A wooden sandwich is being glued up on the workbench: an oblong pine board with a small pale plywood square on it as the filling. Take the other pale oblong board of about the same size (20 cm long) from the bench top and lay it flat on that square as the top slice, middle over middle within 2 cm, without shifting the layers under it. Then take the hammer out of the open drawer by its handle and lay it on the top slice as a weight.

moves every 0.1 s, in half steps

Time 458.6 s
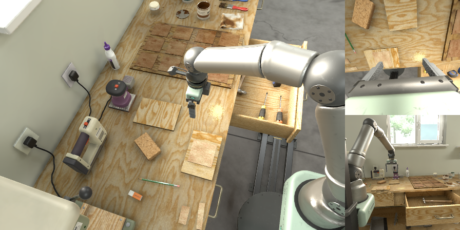C559 R505692374500600500531500595110e565593320

R500500500500500500493
R493504503498504502500
R483512505495508505484
R469522510490514508500
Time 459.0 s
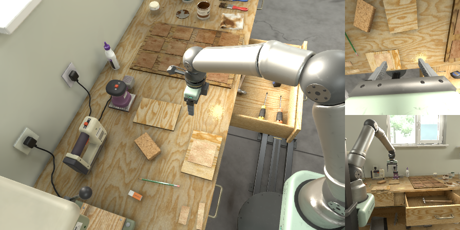C559 R503693375497600497535503593087e564594321

R459530514486520511484
R450536517481526515500
R446538518481528515483
R444538518480526517500
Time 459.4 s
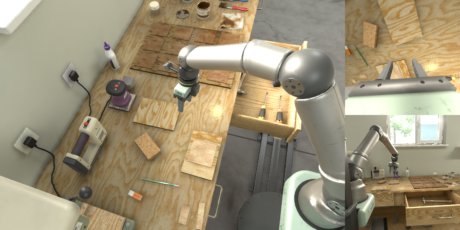C559 R491701379486598485551520583054e559601331

R443538520482526517484
R445538520482528517500
R443538520480528517483
R443538520480528517500
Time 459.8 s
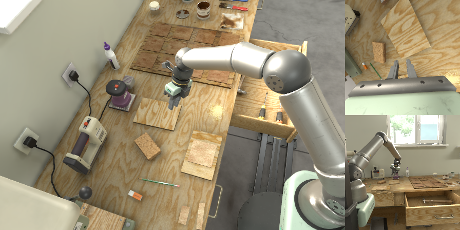C559 R479710383470592476564538567021e555611341

R443538522483528515487
R445536520483526515500
R448534518483526515494
R458528516485522513500
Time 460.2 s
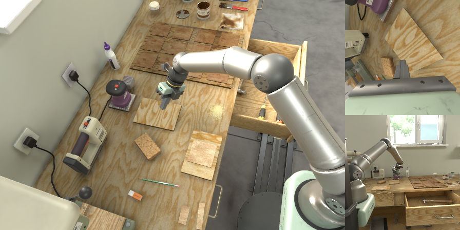C559 R467718387455585472570553547000e551623349

R469520512490516510500
R482510509495510505500
hold
R498500500500500502500
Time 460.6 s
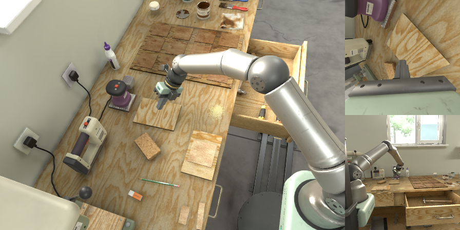C559 R464719389451582471571557541000e551627352

hold
hold
R498510500
R491524502
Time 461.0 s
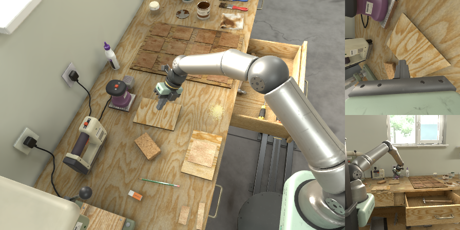C559 R464721389450582471571558541000e551628352

R485542503
R483554503
R487552502
R494540501
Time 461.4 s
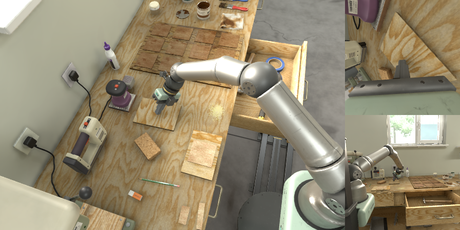C559 R461732389450582471571558541000e547636355

R498524502
hold
hold
R517510509500500500500
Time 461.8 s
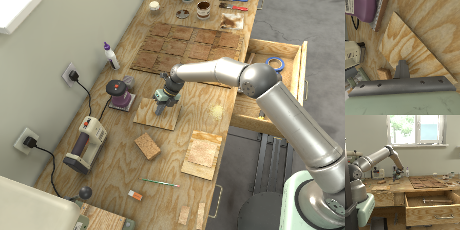C559 R461733389450581471570558541000e547637355

R535508519500500502500
R555508529497500504500
R563508533497502504500
R569508534497502504500
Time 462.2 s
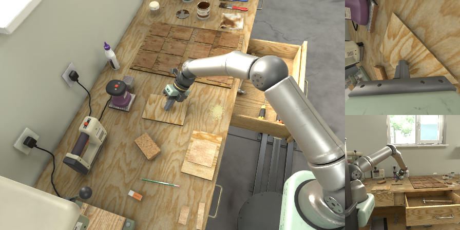C559 R472732396447579470569561539000e554635360

R572508528497500504500
R573508522497500504500
R577508515497502504500
R580508505495502503500
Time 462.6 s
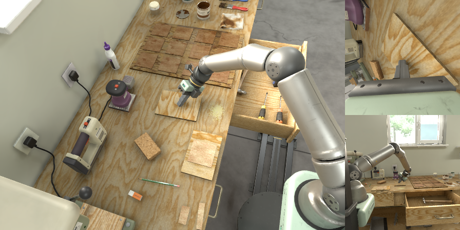C559 R488732400443576469566565537000e565632364

R582506498495500503500
R580506489497500504500
R579506481497500504500
R578506476497500504500
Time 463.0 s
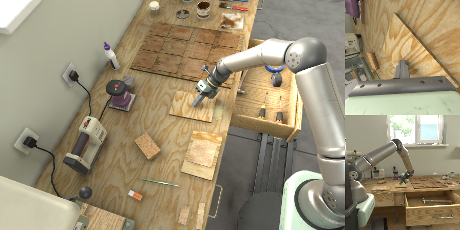C559 R504732397440573467563569535000e578627366

R576506476497502504500
R578506476495502503500
R578506476495500503500
R576506476497500504500
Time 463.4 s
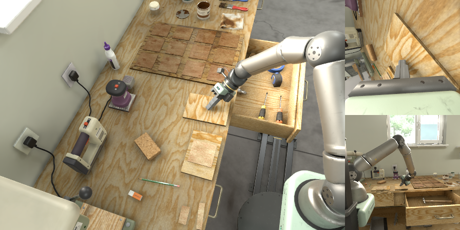C559 R520732392436569466561572533000e590623366

R574506476497500504500
R563506480497500504500
R545506486498500502500
R524506490
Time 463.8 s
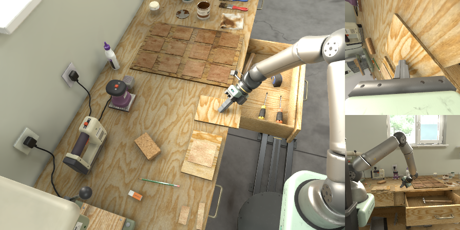C559 R531732389434566465559575531000e600620365

hold
hold
R507488497495500503500
R517470495490500508500
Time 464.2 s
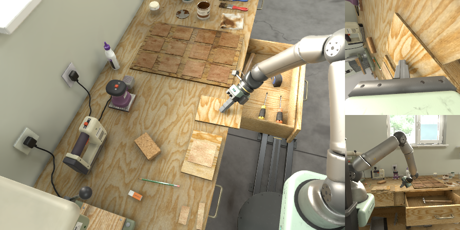C559 R533730389432564464557577529000e601620365

R544464496483500515500
R568470497478500520521
R584474498475500524500
R586476498475500526539
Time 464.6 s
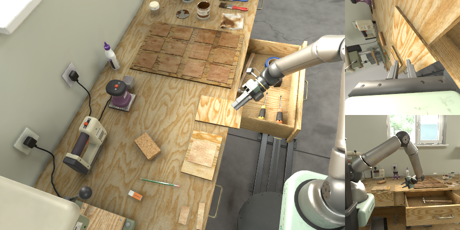C559 R548724388424546455544588516036e612622365

R578490499475502526500
R565504502475502524512
R542524502478500520500
R522538504480500519500
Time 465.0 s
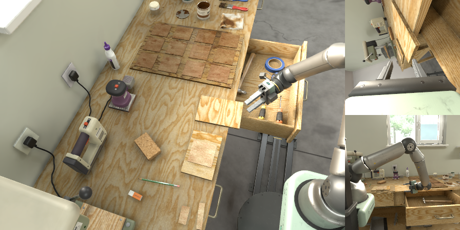C559 R560726388417524449529596499054e624634370

R494536501485500513500
R473528495492500509500
R459518492
R457514492
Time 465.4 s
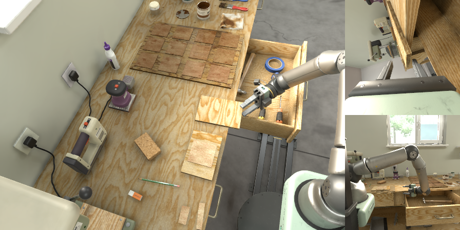C559 R554732387416517448523597494054e624645374

R457510492
R463506493
R478504496
hold
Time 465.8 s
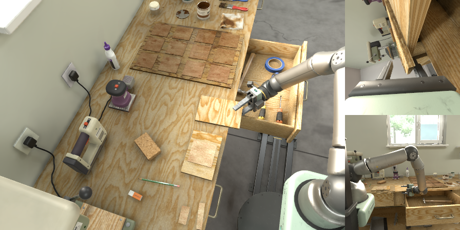C559 R547733386416517448523597494054e620646375

hold
hold
R500484500500500500484
R500468500500500500474
R498462500
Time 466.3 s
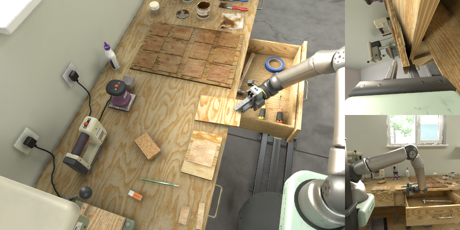C559 R547729386416517448523597494028e620643374

R498466500
R498478502
hold
hold
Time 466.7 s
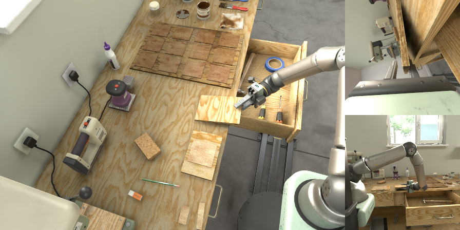C559 R547725386416517448523597494028e620639373

R500500500500500500472
hold
hold
hold
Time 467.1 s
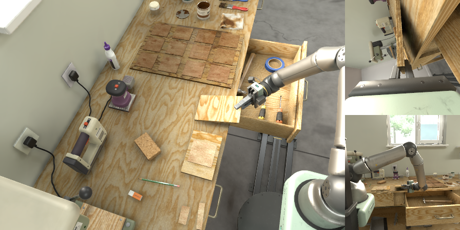C559 R547725386416517448523597494011e620639373

R498496498
R497482493
R493464484
R486448467
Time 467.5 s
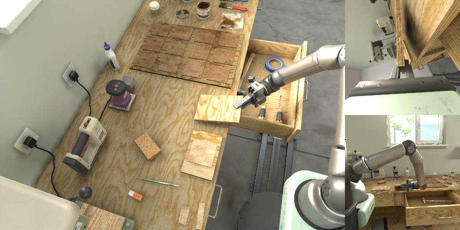C559 R546721384416518448524597494011e620635371

R480442447500502502500
R471458427
R466480414500502502500
R463494409
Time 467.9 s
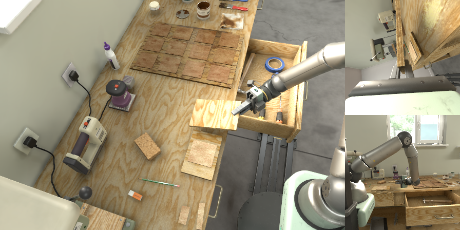C559 R540712369415517450524597493011e619624365

R461500405500502502500
R461502407
R463502407500502500500
R466512414
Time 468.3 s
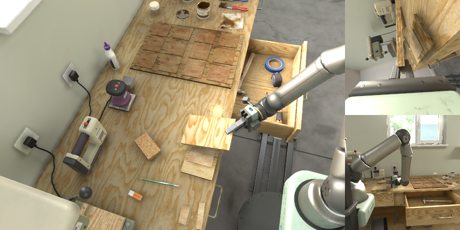C559 R531713349414517452524597493011e617621363

R468520423500500502500
R478526445
R486522465
R495514485
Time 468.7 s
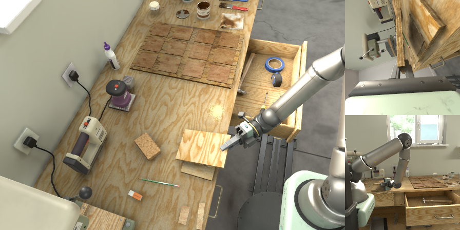C559 R526718336414517452523597492011e616626367

R499504496
hold
hold
R500510500
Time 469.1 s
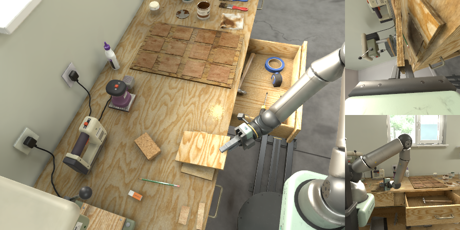C559 R526719335414517452523597493011e615627368

R500520500
R500524502502500502500
R500520502502498502514
R500512500
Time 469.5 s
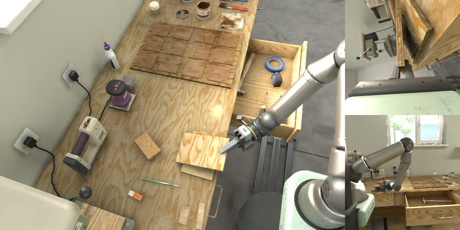C559 R526723336414517451523597493011e615632371

R500504500500500500500
hold
hold
hold
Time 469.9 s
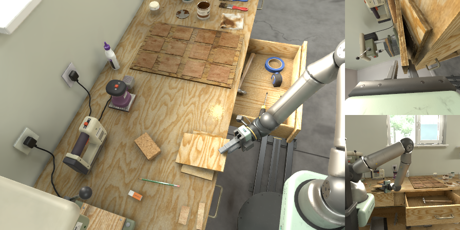C559 R526724336414517451523597493025e615632371

R500498500500500500527
hold
R498496500500500500522
R498496502
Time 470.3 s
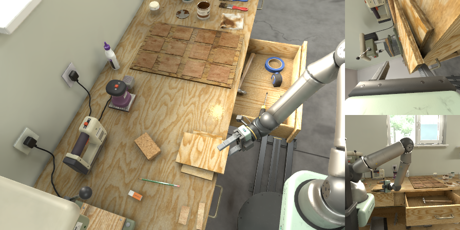C559 R525723336414517451523597493075e615632371

R498498502500500500513
R498498502
R498498500
hold
hold
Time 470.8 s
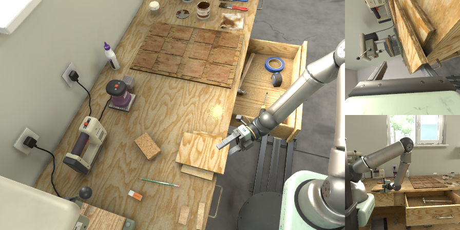C559 R525723336414517451523597493088e615632370

hold
R502500498503500507500
R509502498504500511500
R520504494
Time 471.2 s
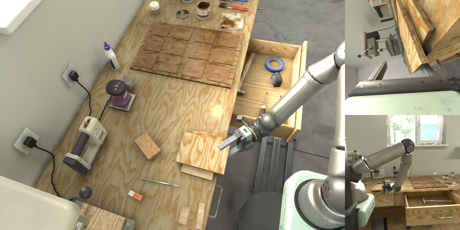C559 R526723335414513451518598495088e616634371

R532502490
R542500492
R548498503500504498500
R550492534502510492500
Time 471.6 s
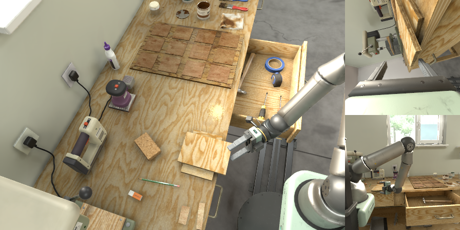C559 R536723335413515454519598495088e622632369

R553490565503516486490
R548500589505522483500e528454463
R540512599506526481479
R537518605504528480500
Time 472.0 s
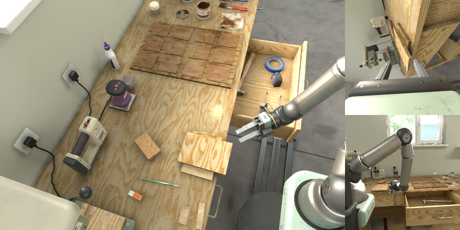C559 R546723355409528470531595494061e627622362

R534522606504530478484
R536522607506530479500
R537522605506528479484
R537524605504528480500
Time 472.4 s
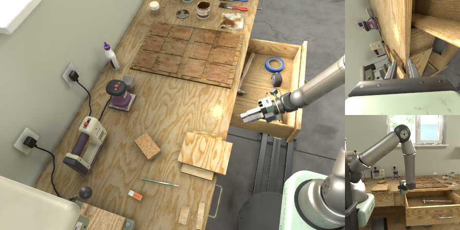C559 R554728378410543491544589489029e627619359

R535524605504528480487
R535526603506526481500
R533528602505524483492
R533532602503522484500
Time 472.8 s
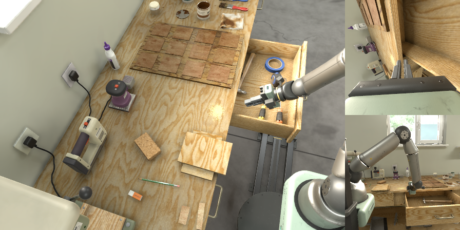C559 R562734401417555509553583482007e626619360

R533534602503520484493
R532538600503520484500
R530538599505518487500
R530540599504518489500
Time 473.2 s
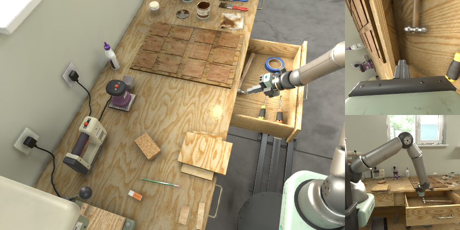C559 R569742423425563521559578476000e623626366

R528542597502516488500
R524542594502514488500
R517542593504514491500
R506544587503510493500
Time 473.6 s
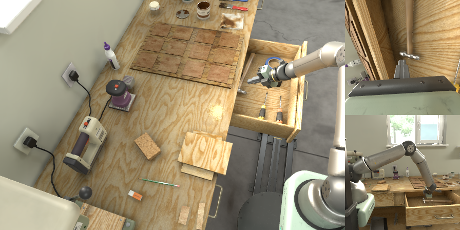C559 R574751444433568530561574471000e619637372

R493542578501506496500
R489534559500504498500
R490524539
R494514519
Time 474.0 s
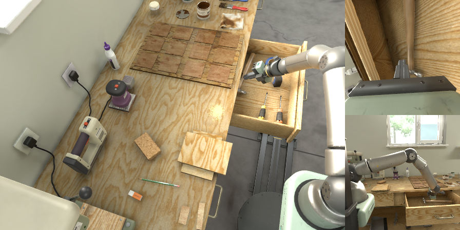C559 R572758456434569531562573470000e614649377

hold
hold
hold
R489510504500500498500
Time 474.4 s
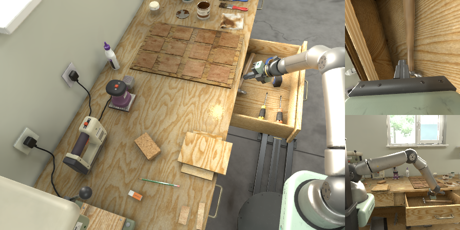C559 R572758456435569531562573470000e613650378

R480522510
R473530511498500498500
R477530512498500498500
R486524508499500496500
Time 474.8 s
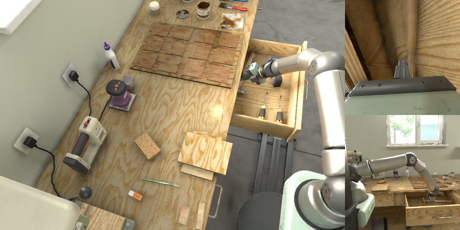C559 R566765459436570531563571470000e609656379

R498520502497500495500
R513510494494500489500
R522504492491500482500
R527504489488500475500
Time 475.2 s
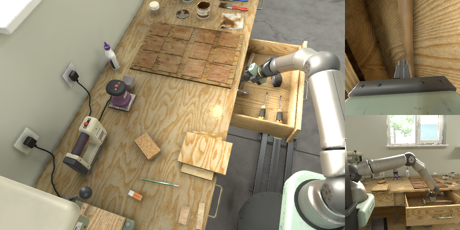C559 R570767457443578527570563466000e605656380

R527504487487500471500
R527504487486500469500
R524504490487500471500
R520504492490500478500
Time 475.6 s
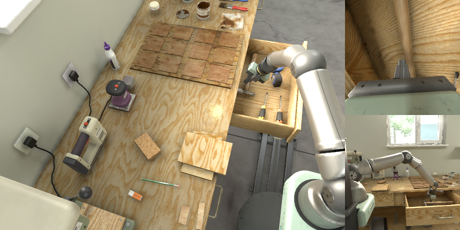C559 R575767455462591518582542461000e593652379

R513502494492500486500
R507500497495500493500
hold
hold
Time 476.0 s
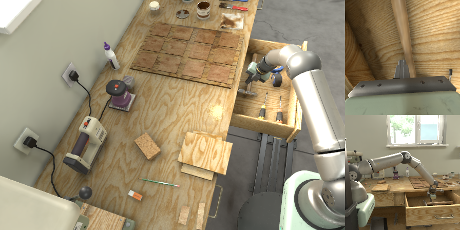C559 R576767454466593516584537460000e589652378

hold
R507480497499500496500
R514464491496500489500
R516472483492500480500
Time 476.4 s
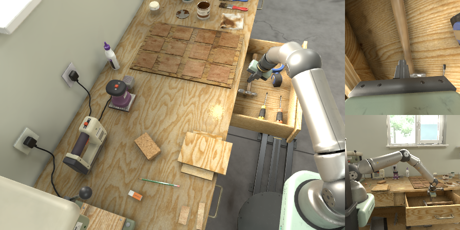C559 R579762453471595514586532459000e587649377

R514492478487500473540
R510500480488500475540
R509500485491500482532
hold
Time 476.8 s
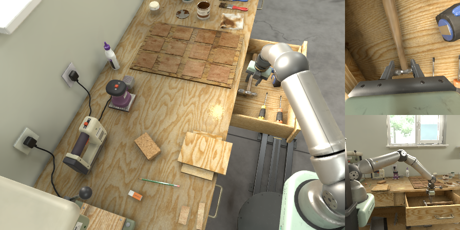C559 R581762449487599506589515457044e577648375

hold
R500500500500500498500
R500500500
hold
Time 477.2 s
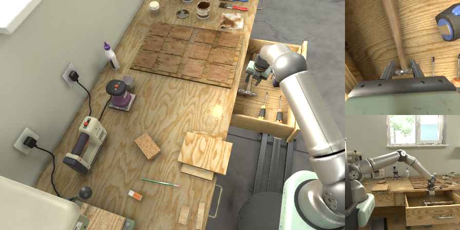C559 R581762449488599506589514457044e576649375

R502502500
R498512500500494500500
R496522501500490500497
R496528501500488500500
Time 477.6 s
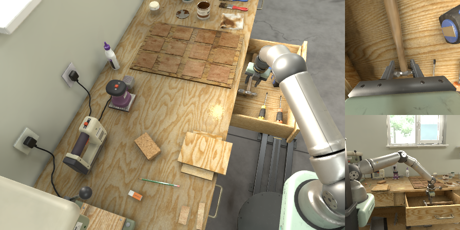C559 R580765449488599506591514462041e577651375

R494528501500488500497
R494528501500488500500
R494524501500490500500
R498514502
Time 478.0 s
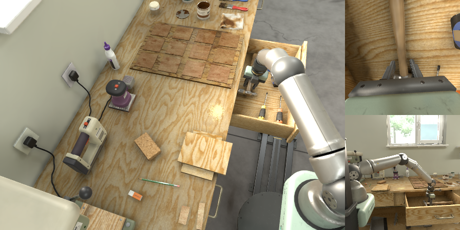C559 R579771449487599504594514469040e578656377

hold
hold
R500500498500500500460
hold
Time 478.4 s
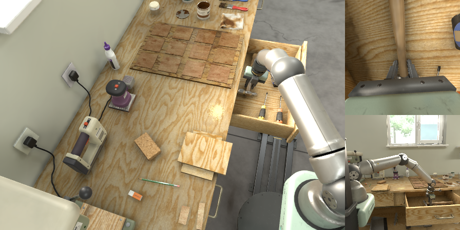C559 R579771449487599504594514469023e578656377

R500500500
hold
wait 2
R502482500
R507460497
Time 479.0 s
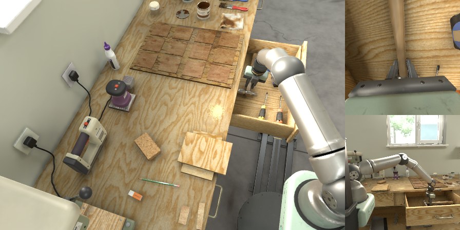C559 R580769449487599504594513469023e578655377

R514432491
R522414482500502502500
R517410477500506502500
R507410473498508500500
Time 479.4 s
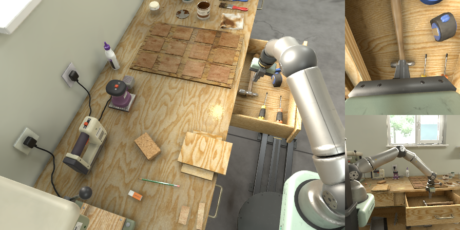C559 R583751445487599505593514467000e579640372

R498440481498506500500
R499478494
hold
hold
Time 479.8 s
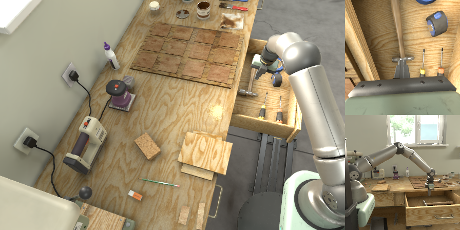C559 R583745444487599505593514465000e578633369

R500502500500500500540
R499514504498498498500
R497532507499496496500
R493554513498496491500
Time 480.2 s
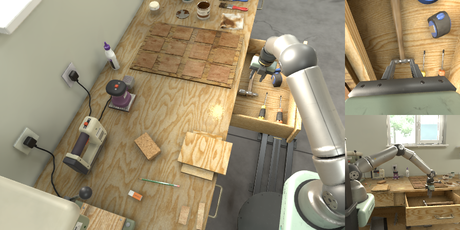C559 R583750445489599504593512466040e577637370

R492568519496494489500
R492572519496494489500
R493568515498494491500
R494556509
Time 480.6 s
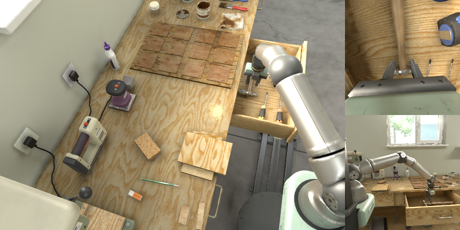C559 R581765448496600501595504470040e574652375

R499544504500498498500
R500534500
R498528500
R500516500
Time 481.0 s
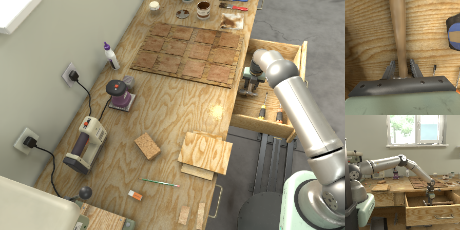C559 R581772449497600501596503471040e574659376

R500506500
hold
R500500500500500500460
R500500500
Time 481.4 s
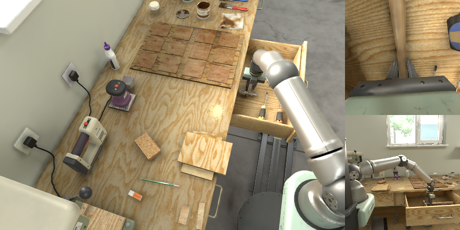C559 R581773449497600501596503471023e574659376

hold
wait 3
R500482498
R503460496500502500500
R509432494
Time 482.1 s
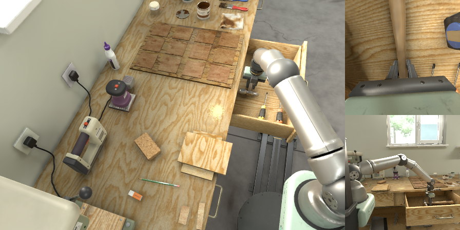C559 R581769448497600501595503470023e574656376

R515412487500504500500
R510400480500508500500
R503400474500510500500
R497400473500510500500
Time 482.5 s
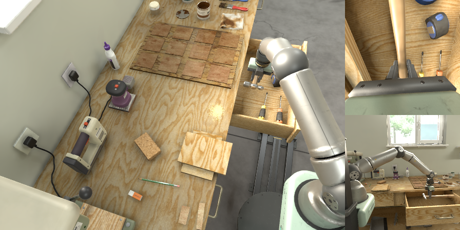C559 R583749444497600502594503465023e573638370

R493400472500510500500
R493404474498512500500e484436458
R494414476498510500500e485448460
R496434481500508500500
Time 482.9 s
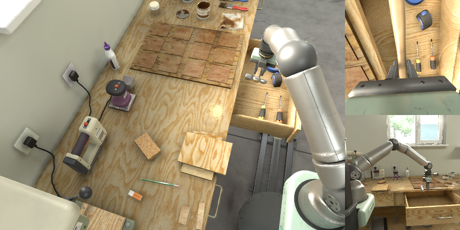C559 R582729438497600501591503458023e570624361

R498454487500506500500
R497476495
R500492498
hold
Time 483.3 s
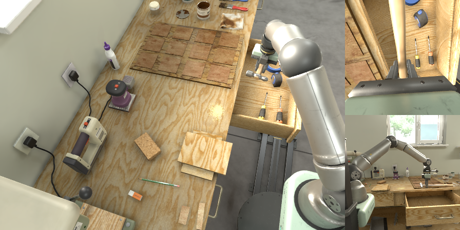C559 R581723437497600501590503456023e569620358

R500496500
R496496497
R489496486500506502500
R476494469500512502500
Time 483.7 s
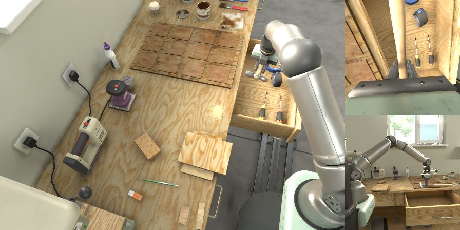C559 R580723435497600501589503454023e569619357

R459492447500516500500
R449492429500522500500
R442490420500526500500
R439490417500526500500
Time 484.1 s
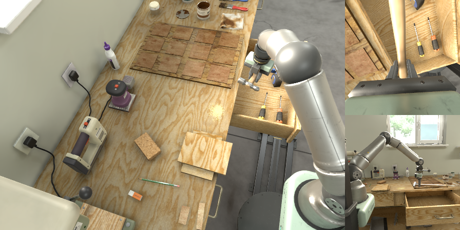C559 R570722421497600502580504440023e562612346

R437490416498526500500
R439490417498526500500
R439490417500528502500
R437490416500528502500
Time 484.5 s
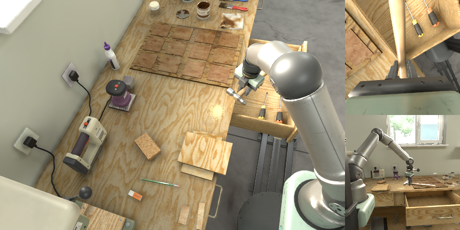C559 R556720403498600503565504424023e555604331

R437490416498526500500
R439492417500526500500
R439490415500526500500e476484426
R439490415500526500500
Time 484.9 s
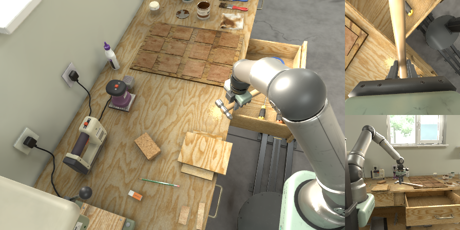C559 R542719384498600503548504412023e550600315

R437490416500526500500
R439490417500528502500
R439492417498528502500
R437492416498526500500
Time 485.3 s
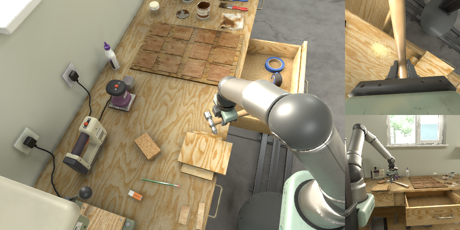C559 R529717366499600503528503404023e546598299

R437494416500526500500
R438498419500526500500
R441512425500522500500
R447524435500518500500
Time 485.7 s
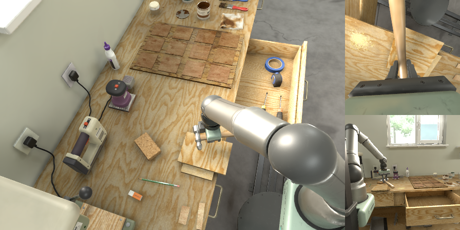C559 R515718348500600503510503401023e543599285

R461528450500512500500
R476522469500506502500
R489512486500502502500
hold
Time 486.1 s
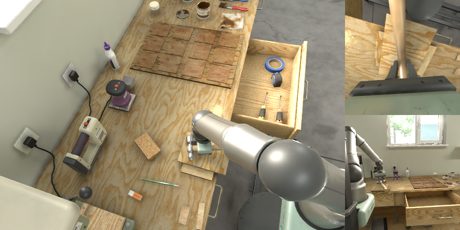C559 R509723341500600503503503400023e540602281

hold
hold
R501512504
R501526506
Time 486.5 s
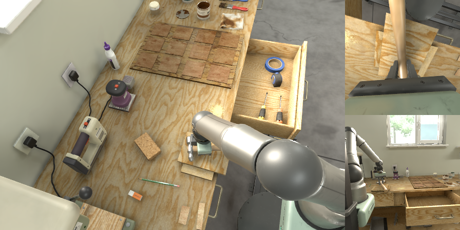C559 R509725341500600503503503400023e539603281

R501528504
R500520500
R500510500
hold
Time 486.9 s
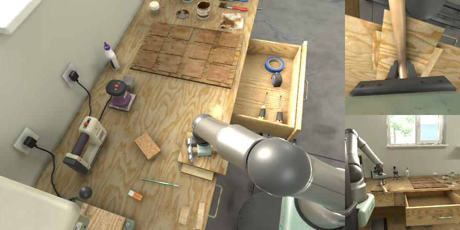C559 R509730341500600503504503400023e536605283

hold
R500498500500500500517
R500494498500500500520
R500476498
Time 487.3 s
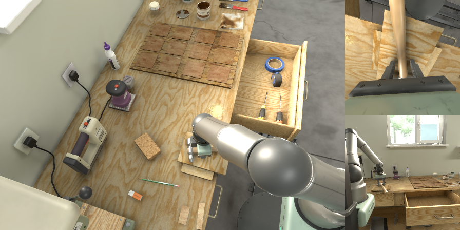C559 R509728341500600503503503400043e536605283

R501460496500500498508
R498442487503496494500
R494436476506490489504
R492458466509482483500
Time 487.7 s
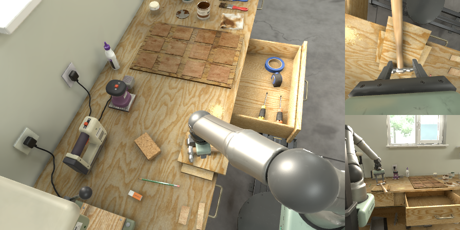C559 R508716338505600506509506401055e542600276

R493488462512478480505
R492504460513476476500
R492504458513476476505
R492504458513476476500
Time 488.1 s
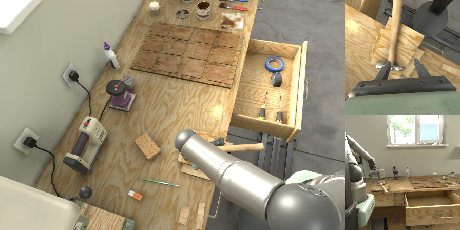C559 R506716329520596518528512405065e541605263

R492504460513476476504
R490504459513476476500
R490502459513476476505
R492502460513476476500
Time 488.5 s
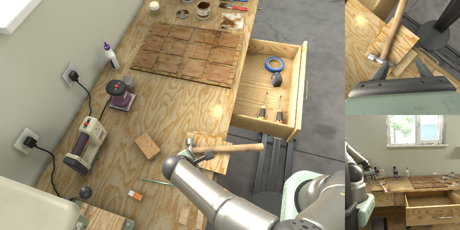C559 R504717320532589532548514413074e539612250

R490504459512476478504
R489506461512476478500
R489508463513476476504
R490514468513476476500
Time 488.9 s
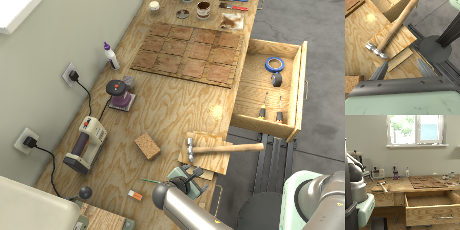C559 R502718311540579547565512425082e538620240

R491522472513476476504
R492528476513476476500
R494534480512476478503
R493536482512476478500
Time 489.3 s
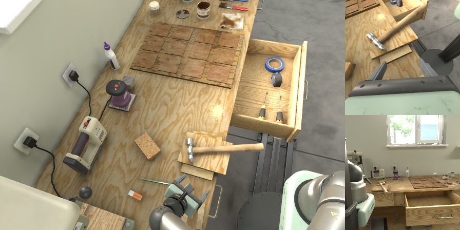C559 R500725306542566562579506440089e537631231

R493534484512478480500
R494528487509484485500
R497518493506490489500
R498510498503494494500
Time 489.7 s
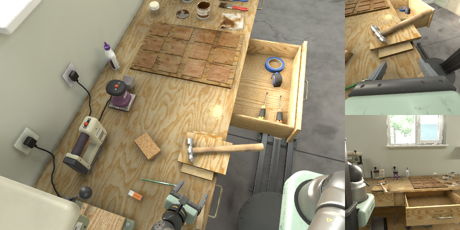C559 R499730304542557571586500449089e536641226

hold
hold
hold
R503478494
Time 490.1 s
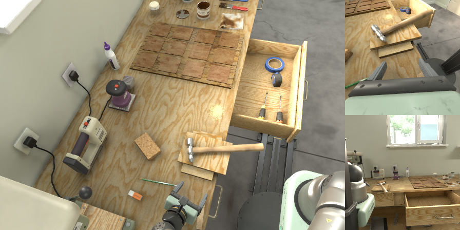C559 R499730304541557571586500449089e536641225

R506452489
R509428485
R509416483
R507426483
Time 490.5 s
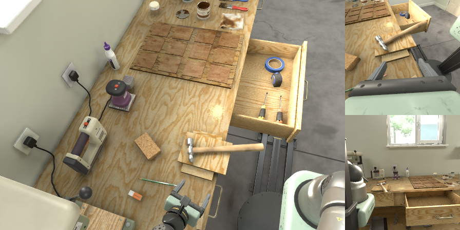C559 R501714301541558571586500450089e543631225

R507448487
R503474494
hold
hold
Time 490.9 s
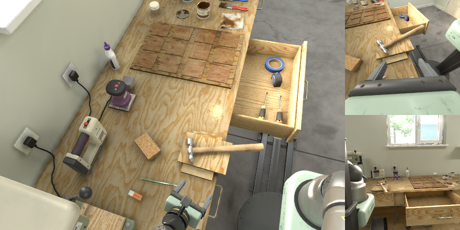C559 R502709299541557571586500449089e546627225

R500500500
hold
hold
hold
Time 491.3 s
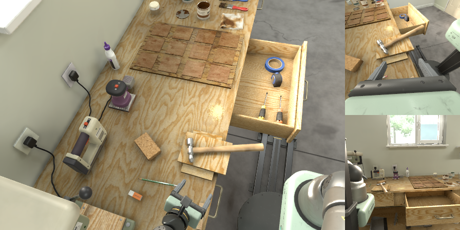C559 R502709299541557571586500449089e546627225

hold
hold
hold
hold
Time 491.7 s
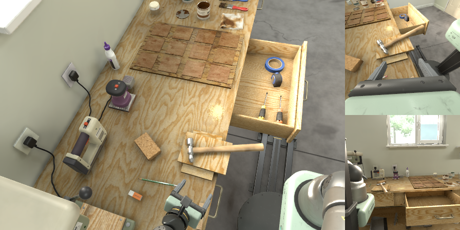C559 R502709299541557571586500449089e546627225

done
